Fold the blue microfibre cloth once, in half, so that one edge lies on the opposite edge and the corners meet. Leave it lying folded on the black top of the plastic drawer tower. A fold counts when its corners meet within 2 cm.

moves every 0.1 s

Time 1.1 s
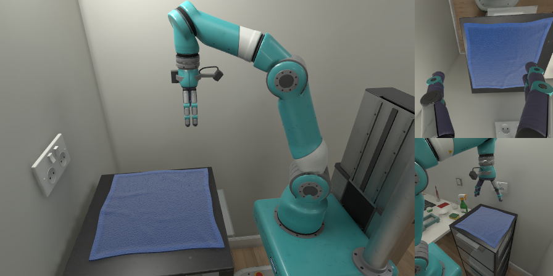C530 R487572407500600500512500401106t500437622i510562623m490562623e545541390

Rt500501500i500499500m500499500
R502505494t500509500i500491500m500491500
R504512484t500512500i500488500m500488500
R507518474t500511499i500489499m500489499
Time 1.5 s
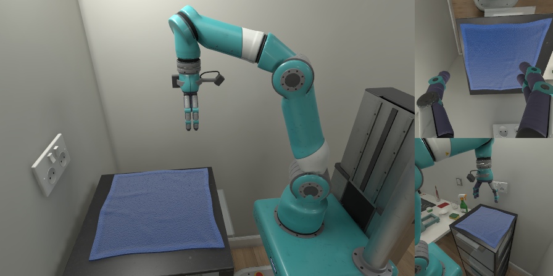C530 R488575403500600500512500401092t500446623i510552624m490552624e548540389

R509522468499500500500t500508499i500490499m500490499
R510525466t500507500i500489500m500489500
R511526466t500506500i500488500m500488500
R511526466499500500500t500506500i500488500m500488500
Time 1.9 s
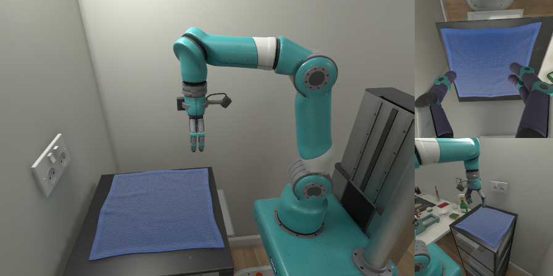C530 R493585389500600500512500401070t500455622i510539623m490539623e556538384

R510527466t500507500i500488500m500488500
R509527466498500500500t500508500i500488500m500488500
R509527466t500508500i500488500m500488500
R510528467t500509500i500495500m500495500
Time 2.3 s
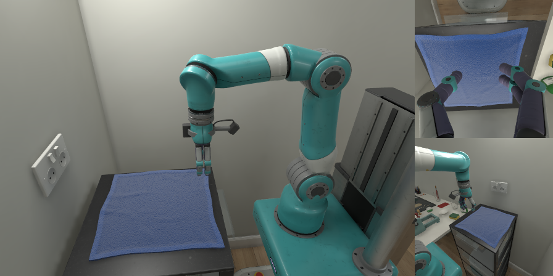C530 R497596375500600498512498401048t500463622i510526623m490526623e562537382

R510529467t500509500i500495500m500495500
R510529468498500500500t500511500i500496500m500496500
R509530469t500503499i500496499m500496499
R509530470t500515496i500486496m500486496
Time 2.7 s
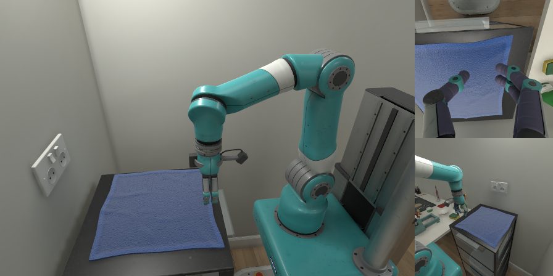C530 R501609362500600497512497401034t500473622i510522623m490522623e563537381

R508531472t500503500i500499500m500499500
R507528476t500513497i500492498m500492498
R505523481t500498502i500506502m500506502
R504515489499500500500
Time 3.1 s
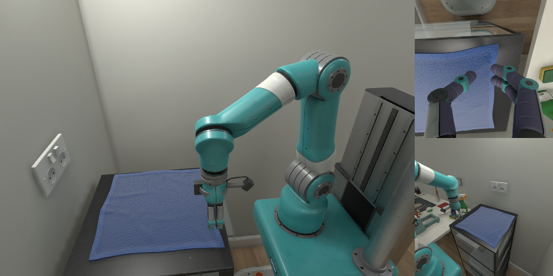C530 R503619353500600497512497401022t500481621i510518622m490518622e560537378

R502507495
hold
hold
R500501500
R500511501
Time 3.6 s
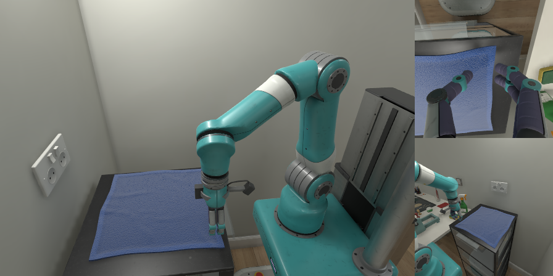C530 R504620352500600496512496401030t500477622i510522623m490522623e559537378

R500521501
R500525500
R501523500
R501518500
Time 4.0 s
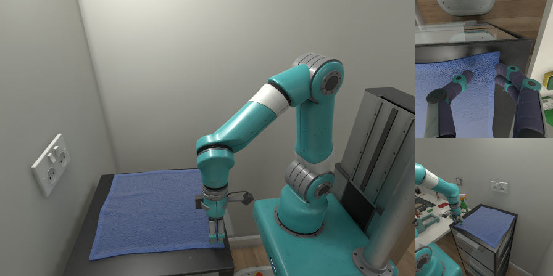C530 R504629352500600496512496401030t500477622i510522623m490522623e555538376

R500513500
R500507500
hold
hold
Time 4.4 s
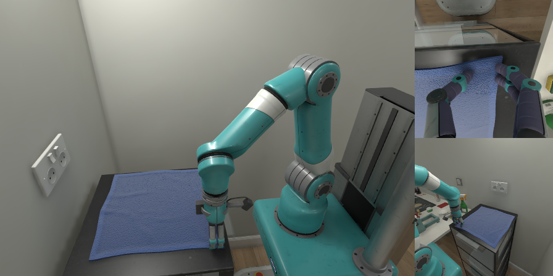C530 R504633353500600496512496401030t500477622i510522623m490522623e554539376

hold
R500502500
R500504500
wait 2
R500503501t500503500i500495500m500495500
R499503503t500504500
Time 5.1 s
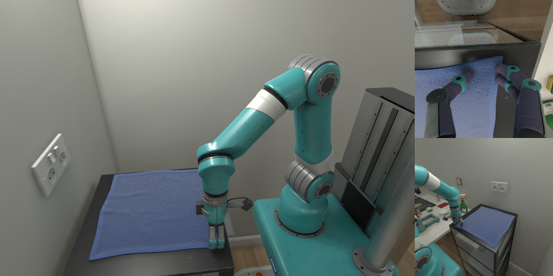C530 R504633353500600497512497401029t500478622i510521623m490521623e553539376

R499503504t500504500i500495500m500495500
R499503504t500504501i500495500m500495500
R499502504t500503501i500495500m500495500
R499502504t500503501i500495500m500495500
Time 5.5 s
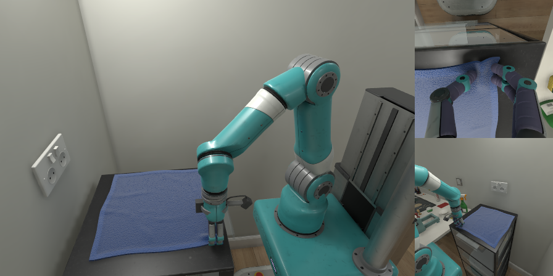C530 R504633354500600496512496401017t500484622i510515623m490516623e553539376

R499503503t500504501i500495500m500495500
R500503503t500504501i500495500m500495500
R499502504t500504500i500495500m500495500
R499503504t500504500i500495500m500495500
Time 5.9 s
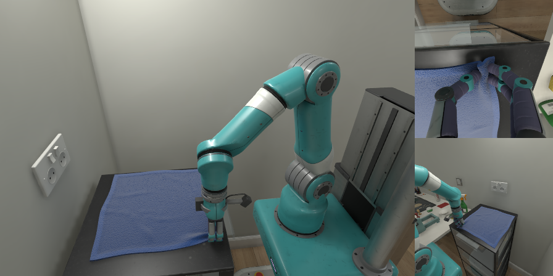C530 R503633356500600496512496401008t500489622i510511624m490511623e554539377

Rt500504501i500494500m500494500
Rt500504500i500494499
R500503501t500499500i500493499m500498499
R500502502i500493499
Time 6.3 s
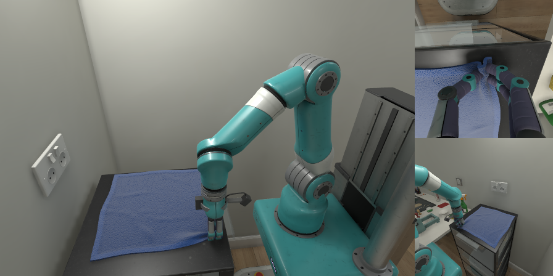C530 R503633356500600496512496401004t500491622i510508624m490510625e554539377

R499494506i500493499
R499483512i500493499
R498471519497500499500i500497499m500498499
R497462526494500499500t500514494i500489494m500488495
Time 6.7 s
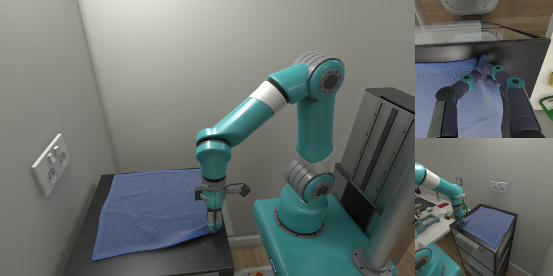C530 R503629359500600496512496401004t500488622i510504624m490510624e558538379

R496459532492500499500t500526485i500480488m500479490
R496459536491500499500t500532477i500474482m500474485
R495462540490500498500
R495466545490500498500t500530478
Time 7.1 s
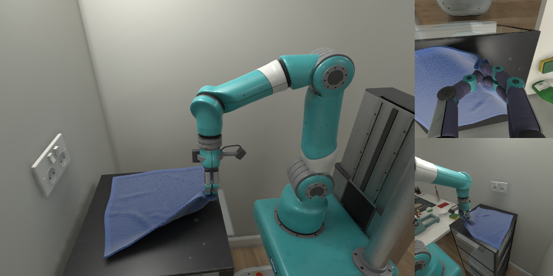C530 R501610374502598481512481403000t500492621i510503623m490504621e563537383

R494476550490500498500
R494487553490500499500
R494505552490500499500
R495519548490500499500
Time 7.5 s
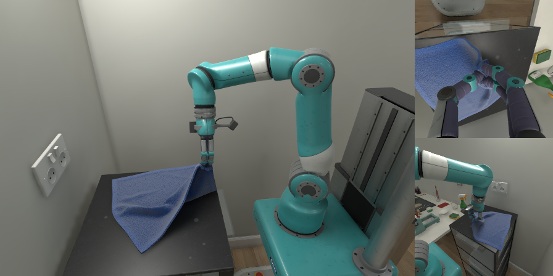C530 R499604395503594467512467406000t500492621i510503623m490504621e556538388

R496528539492500498500
R497529528494500498500
R498519514497500499500
R499508505499500500500
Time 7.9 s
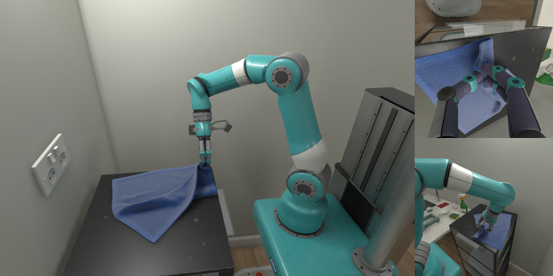C530 R497614406505590457511457410000t500493621i510503623m490504621e547542397

hold
hold
hold
hold
R499507506502498500500
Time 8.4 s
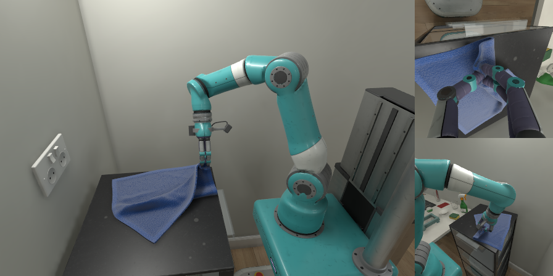C530 R497615407505591458511458410000t500493621i510503623m490504621e547542397

R498515514504495501500
R498520518505493501500
R498520518506493501500
R498519516506493501500
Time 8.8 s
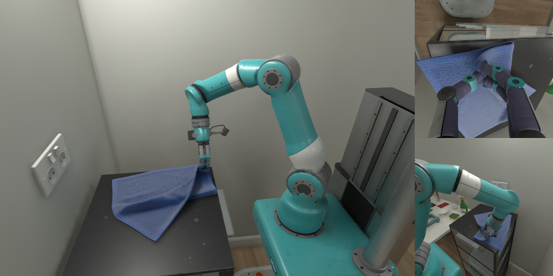C530 R497621413508593464519463409000t500493621i510503623m490504621e543544400

R499518516506493502500
R499516514505495501500
R499513511504496501500
R499508506
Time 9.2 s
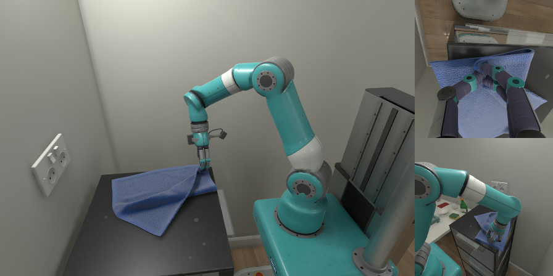C530 R496629419509595471527470409000t500492621i510503623m490503621e541545402

hold
hold
hold
hold
R499492502501500500500
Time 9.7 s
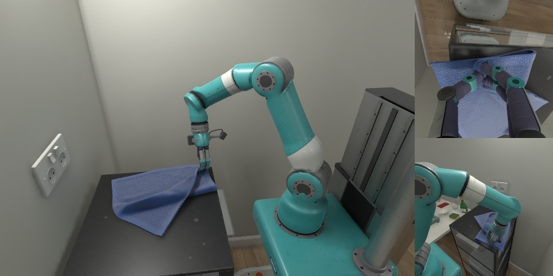C530 R496629419508596472527470408000t500492621i510503623m490503621e540546402

R499485505
R498483508502499501500
R497488510502499501500
R498500508502499501500
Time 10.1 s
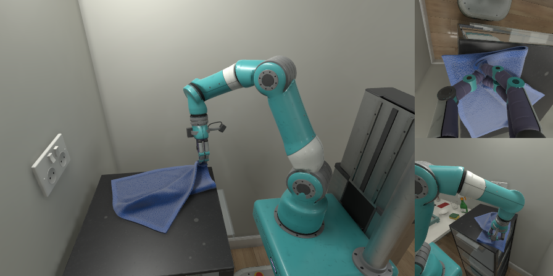C530 R495623423508596474528473408000t500492621i510503623m490503621e542545402

R499512505502499500500
R500515502502499500500
R500513501
R500507500
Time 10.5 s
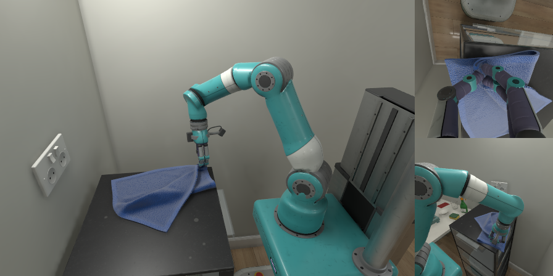C530 R495628424508597476530475408000t500492621i510503623m490503621e540546403

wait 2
Rt500529479i500475483m500479487
Rt500520487i500484490m500488493
Rt500501497i500503497m500505499
Rt500487501i500517500m500517502
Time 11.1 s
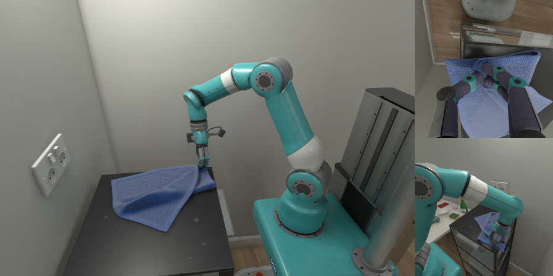C530 R495629423508597476530475408000t500492620i510506622m490506621e540546403

Rt500484502i500519500m500519502
Rt500484502i500517501m500517502
Rt500493501i500508501m500507501
Rt500498500i500502500
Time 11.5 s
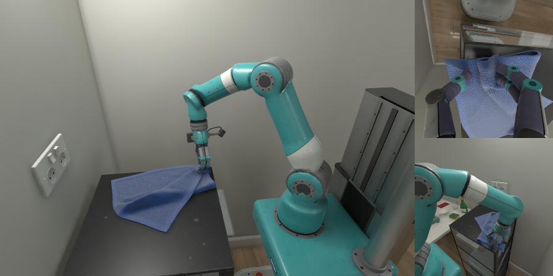C530 R495629423508597476530475408031t500477622i510522623m490522623e540546403

Rt500501500m500499500
Ri500499500
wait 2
R499499501
R497492508500504500500
R493483512501506500500
R489471499502502501500
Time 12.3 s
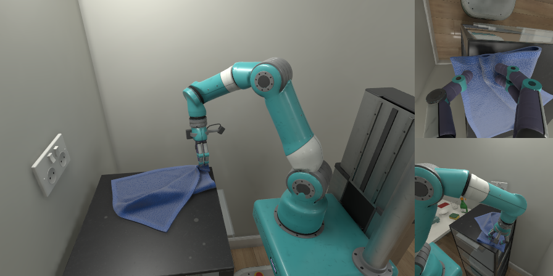C530 R494625426507597476525475406030t500477622i510522623m490522623e540546404

R485465480504494501500
R483468461505487502500
R482476452505483502500
R482484448504482502500
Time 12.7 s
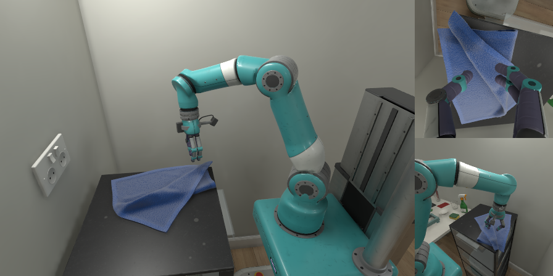C530 R487613413507598484539482410030t500477622i510522623m490522623e542543396

R482490449504481503500
R483495451504481503500
R484499454504481503500
R484502455503481503500
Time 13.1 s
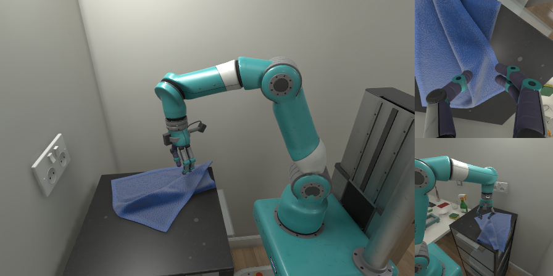C530 R480610393507599492563490423030t500477622i510522623m490522623e540543387

R484505456502480503500
R483509455501480503500
R482512455501481503500
R484516460501484502500
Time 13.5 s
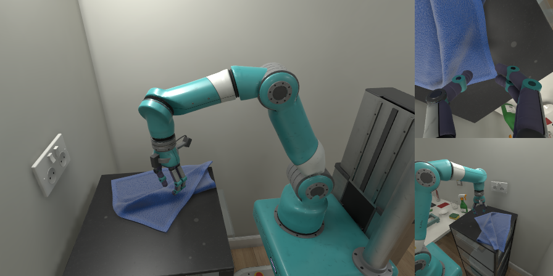C530 R474614375505600497582494443030t500477622i510522623m490522623e536545380

R488517469500487502500
R493511482500493501500
hold
hold
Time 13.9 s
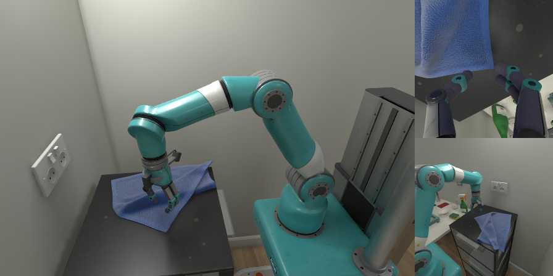C530 R470618366504600499588496453030t500477622i510522623m490522623e532547377

R500500501
hold
hold
R498510499
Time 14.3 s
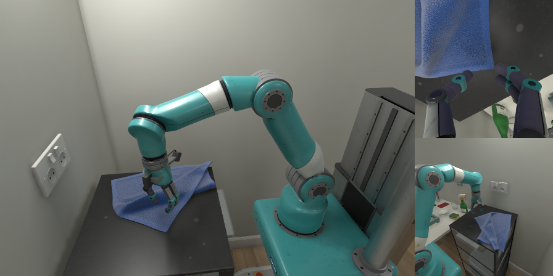C530 R470618366504600498588496453030t500477622i510522623m490522623e532547377

R497520497500501500500
R497525497
R498524498500501500500
R499521499
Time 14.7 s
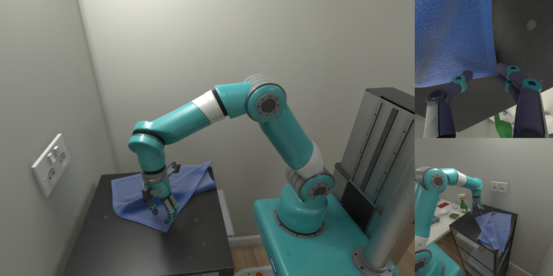C530 R469628365504600498587496451030t500477622i510522623m490522623e529549376

R499518500
R500514500
R500510500
R500505500
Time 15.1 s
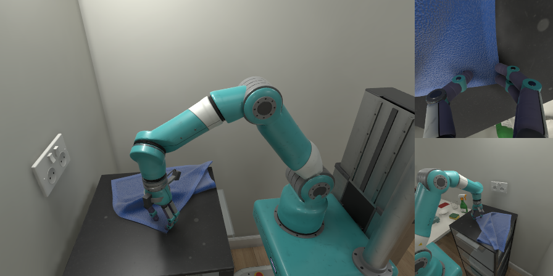C530 R469633365504600498587496451030t500478622i510522623m490522623e527551376

hold
hold
R499502501t500504500i500495500m500495500
R497503502
R497503502t500504500i500495500m500495500
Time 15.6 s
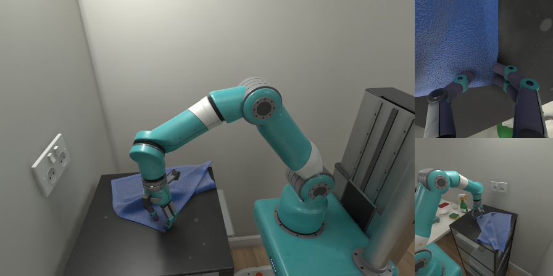C530 R468633366503600498587496451023t500481622i510518623m490519623e526551376

R497502502t500504501i500495500m500495500
R497502502t500503501i500495500m500495500
R496502502t500504501i500495500m500495500
R497502502t500504500i500495500m500495500
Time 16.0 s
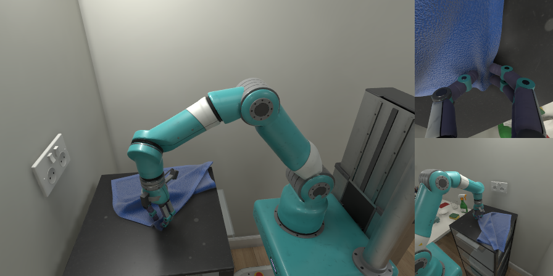C530 R467633366503600498587496451013t500486622i510513623m490514623e525552376

R497502502t500504500i500495500m500495500
R497502502t500504500i500495500m500495500
R497502502t500504501i500495500m500495500
Rt500504501i500495500m500495500
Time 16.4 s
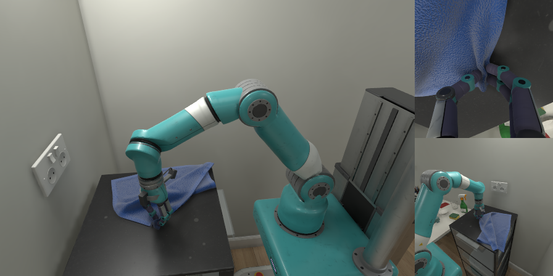C530 R466633367504600498587496451004t500490622i510509623m490509624e525552376

R498503501t500504501i500494500m500494500
Rt500505500i500494500m500494500
R499502501499501500500t500501499i500498499m500493499
R497494503498504501500t500503499i500497499m500496499
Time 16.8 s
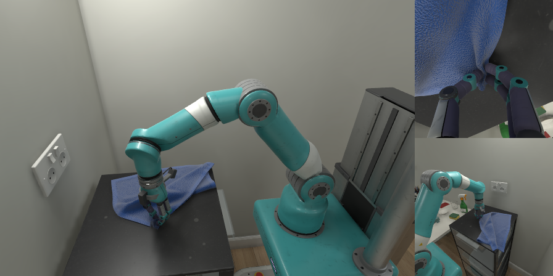C530 R466633367503600497587496451003t500491623i510508624m490507625e524552377

R495484506496508502500t500516492i500487494m500487493
R492473510493512501500t500528483i500477488m500478487
R490467513491514500500t500534474i500472482m500471481
R487467516489515499500i500473483m500472482
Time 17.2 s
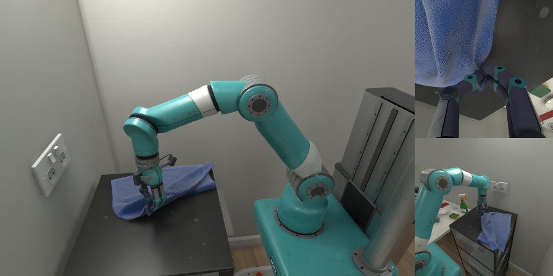C530 R462622371501599487577491437000t500493622i510505623m490505624e526551380

R485470518489515499500
R482474522488515499500
R479479524488515500500
R478486527488516501500
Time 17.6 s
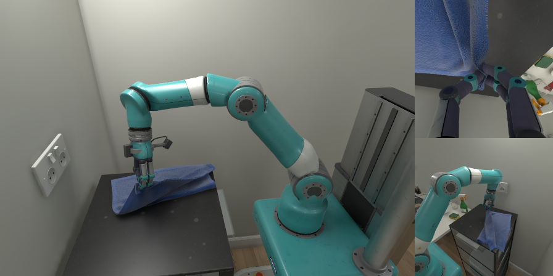C530 R456612378498596473564480426000t500493622i510505623m490505624e522554387

R477492528489516501500
R476499528489516501500
R476505527489516502500
R477512526490516503500t500532476
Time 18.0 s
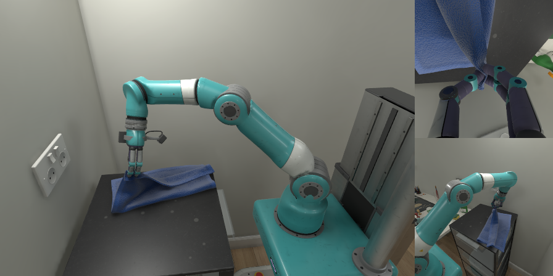C530 R445611391487590458544467417000t500494622i510505623m490505624e516562396

R479516524490516503500
R480520521490515503500
R483519518491514504500
R490513511495509503500
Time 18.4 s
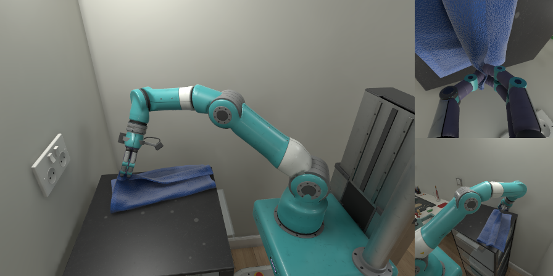C530 R437619399475583450529458414000t500494622i510505623m490505624e513568403

hold
R499500500500501500500
hold
R500500500
hold
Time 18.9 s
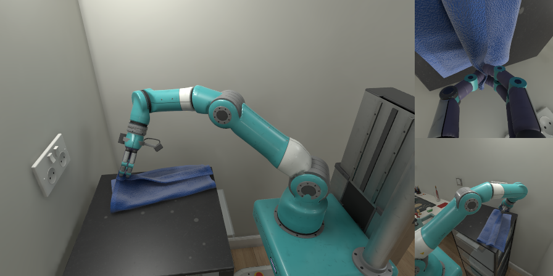C530 R436619399474583450528457414000t500494622i510505623m490505624e513568404

hold
R496506504499500500500
R493513508497500500500
R491517509496499500500
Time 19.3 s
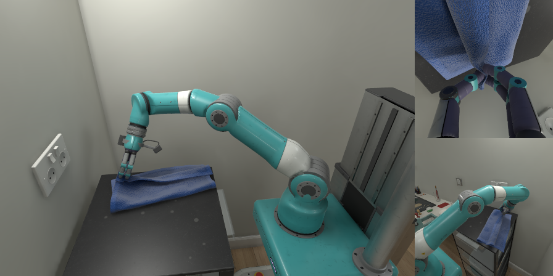C530 R435623401474582448528455415000t500494622i510505623m490505624e511571405

R491516508497499500500
R492513506498500500500
R494510505498500500500
R497506503
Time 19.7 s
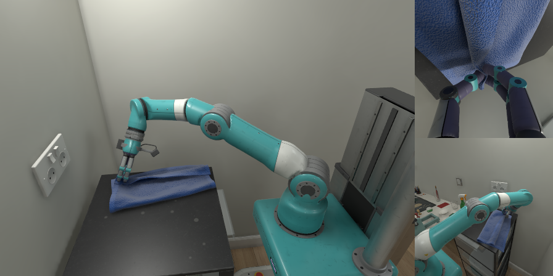C530 R432627403475580445528452417000t500494622i510505623m490505624e507580409

hold
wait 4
Rt500528480i500479487m500477485
Rt500508493i500497496m500495495
Rt500483500i500519501m500518500
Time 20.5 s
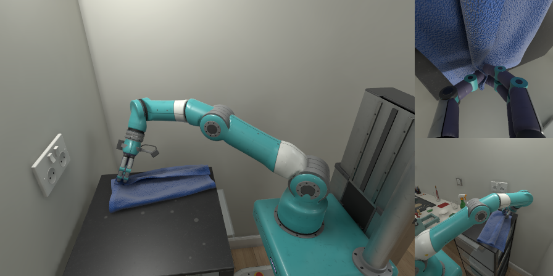C530 R432628403474580445528452417000t500493621i510506622m490506623e507581409

Rt500474501i500526501m500526500
Rt500471501i500528501m500528500
Rt500484501i500515500m500516500
Rt500495500i500506500m500506500
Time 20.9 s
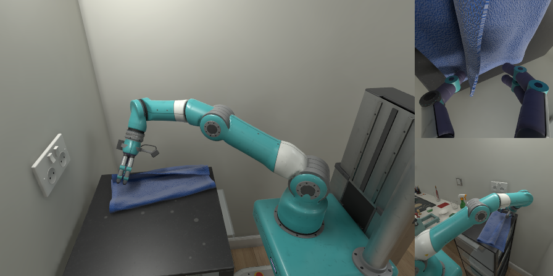C530 R432628403474580445528452417051t500466622i510532623m490532623e507581409

hold
Rm500499500
Ri500499500
hold
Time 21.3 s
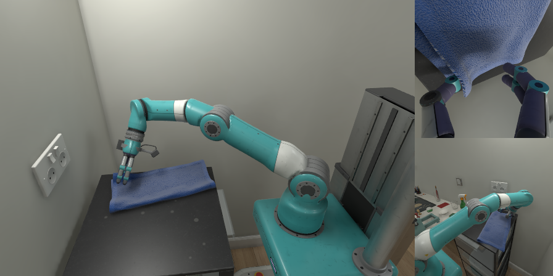C530 R432628403474580445528452417051t500467622i510532623m490532623e507581409

hold
R500496499504500500500
R499489498511499500500
R499485496516498499500
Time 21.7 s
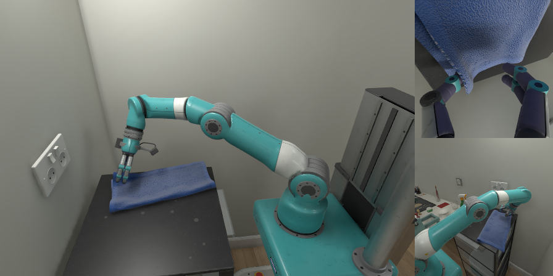C530 R432626403474583451529458414051t500467622i510532623m490532623e507579407

R499486495519497499500
R500490494519497498500
R501495492519498497500
R502501490519498495500
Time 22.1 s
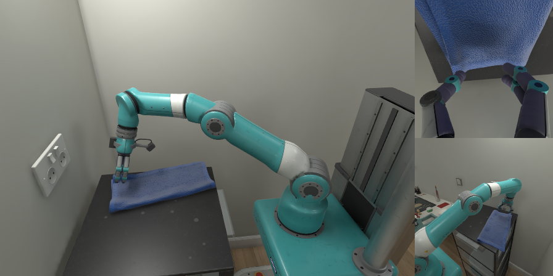C530 R432622401479595476531483406050t500467622i510532623m490532623e507574399

R503504488519498494500
R503507488519499493500
R503509490518500493500
R502512495518501494500
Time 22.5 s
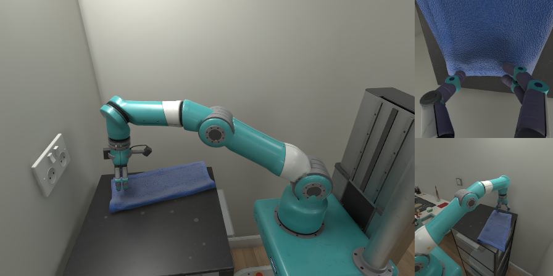C530 R433625397488599501532505405050t500467622i510532623m490532623e505575390

R501513501519501495500
R499511510516501498500
R494505520511500502500
R491499528505499505500
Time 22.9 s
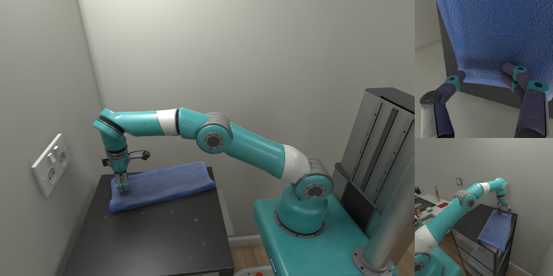C530 R432628403489597521531523408050t500467622i510532623m490532623e504577386

R488495530500498508500
R486494528498498510500
R486495527497498510500
R489497520498498508500
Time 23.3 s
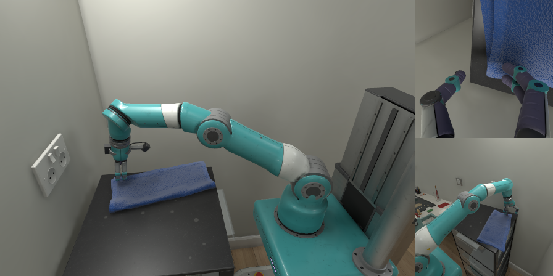C530 R426627414476596517531524408050t500467622i510532623m490532623e504577393

R494499510
hold
hold
hold
R506492500499500500500
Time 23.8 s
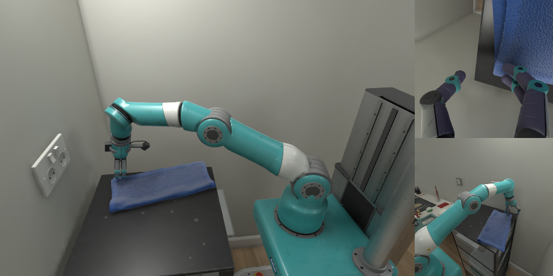C530 R425626415474595517531525408050t500467622i510532623m490532623e505577394

R514485501
R523481501498500498500
R531483501498501496500
R539485501496502495500
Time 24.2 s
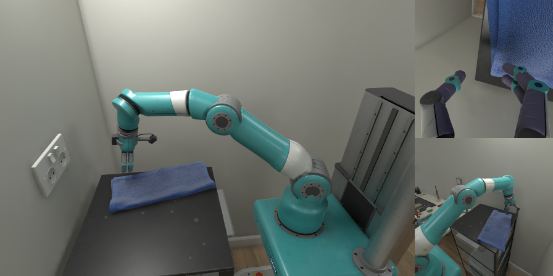C530 R434620416476596515531522408050t500467622i510532623m490532623e512566394

R546488500495502494500
R551492500494502492500
R553496500493502490500
R554500501493502490500
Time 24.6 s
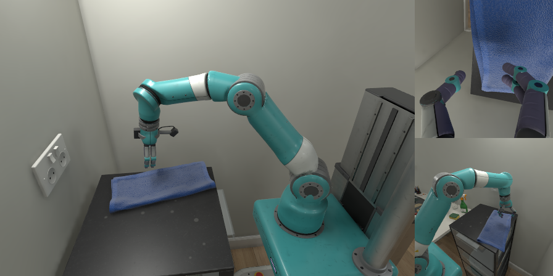C530 R454616416486599508530512405050t500467622i510532623m490532623e525553394

R554504501493501490500
R552510500494501491500
R549514500494501492500
R542518500496501494500
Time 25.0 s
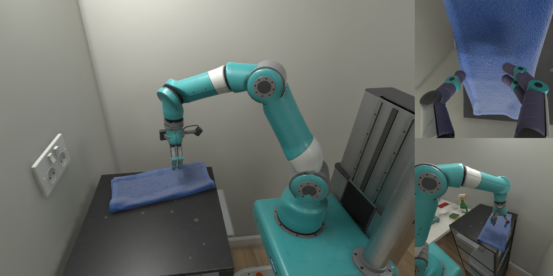C530 R475620416497600500529501404050t500467622i510532623m490532623e536546395

R533521500497500496500
R523523500
R515522500
R508519500
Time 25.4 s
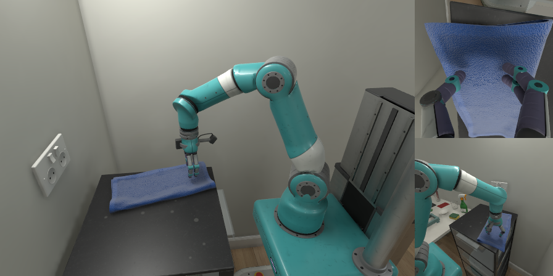C530 R486629416500600497529497404050t500467622i510532623m490532623e541544395

R503514500
R501508500
hold
hold
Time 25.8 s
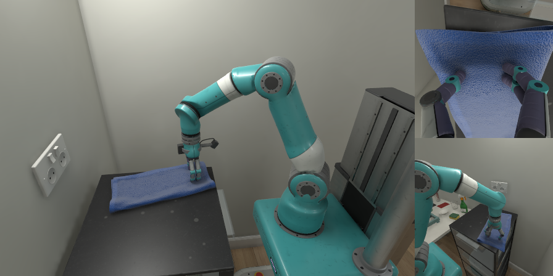C530 R487632416500600497529497404050t500467622i510532623m490532623e540544395

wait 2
R500502498500501499500
R500502496500502499500
R501502491500504500500
R501502486500506500500t500501500
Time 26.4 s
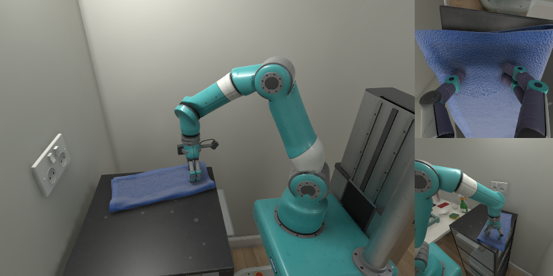C530 R487632414501600498527497404050t500467622i510531623m490531623e540544394

R501502483500507500500i500501500
R500502482499507500500m500501500
R499502482499507500500t500502500
R499502483499506500500i500502500
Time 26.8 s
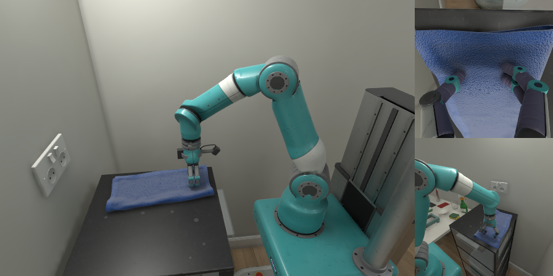C530 R487632408500600497517498402050t500467622i510531623m490531623e541543392

R499502487500505499500
R499502491m500502500
Ri500502500
R500501498499501500500
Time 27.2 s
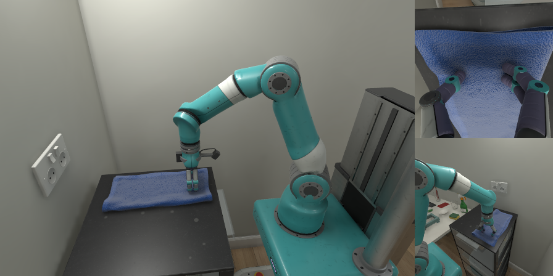C530 R487632404501600498513498401050t500467622i510531623m490531623e541543390

Rt500502500
hold
hold
R500488500500500500500
R501473500
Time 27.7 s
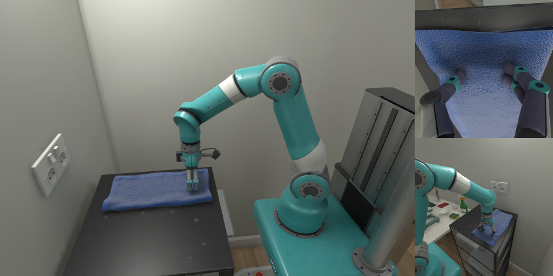C530 R487631404500600497512497401050t500468622i510532623m490532623e542542390

R504459502501500500500
R507453504t500499500i500499500m500499500
R511450507501500500500
R514452508501500500500
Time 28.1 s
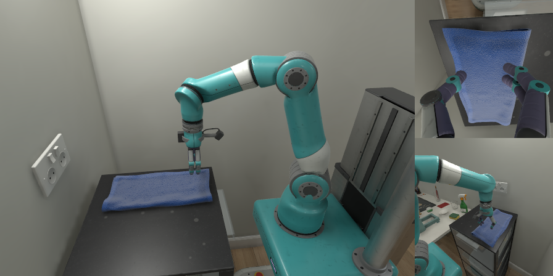C530 R490613405500600499512499401050t500468622i510532623m490532623e551539388

R515458509501500500500
R513467508
R508481505
hold
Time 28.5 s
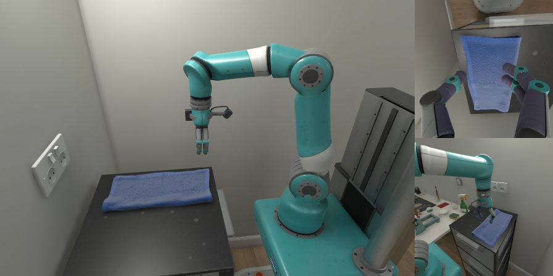C530 R495599408499600499512499401050t500468622i510532623m490532623e557538387

hold
hold
hold
hold
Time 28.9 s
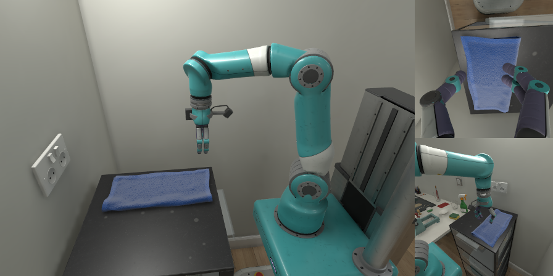C530 R495599408500600499512499401050t500468622i510532623m490532623e557538387

hold
hold
hold
hold
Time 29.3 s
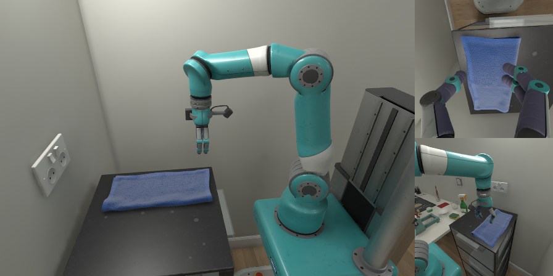C530 R495599408500600499512499401050t500468622i510532623m490532623e557538387

hold
hold
hold
hold
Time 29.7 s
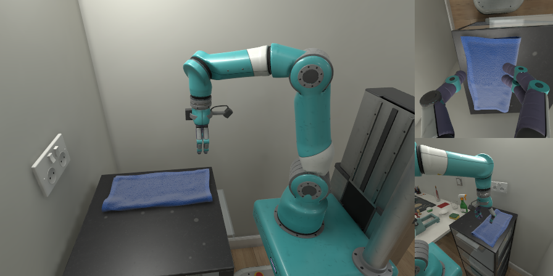C530 R495599408500600499512499401050t500468622i510532623m490532623e557538387

done
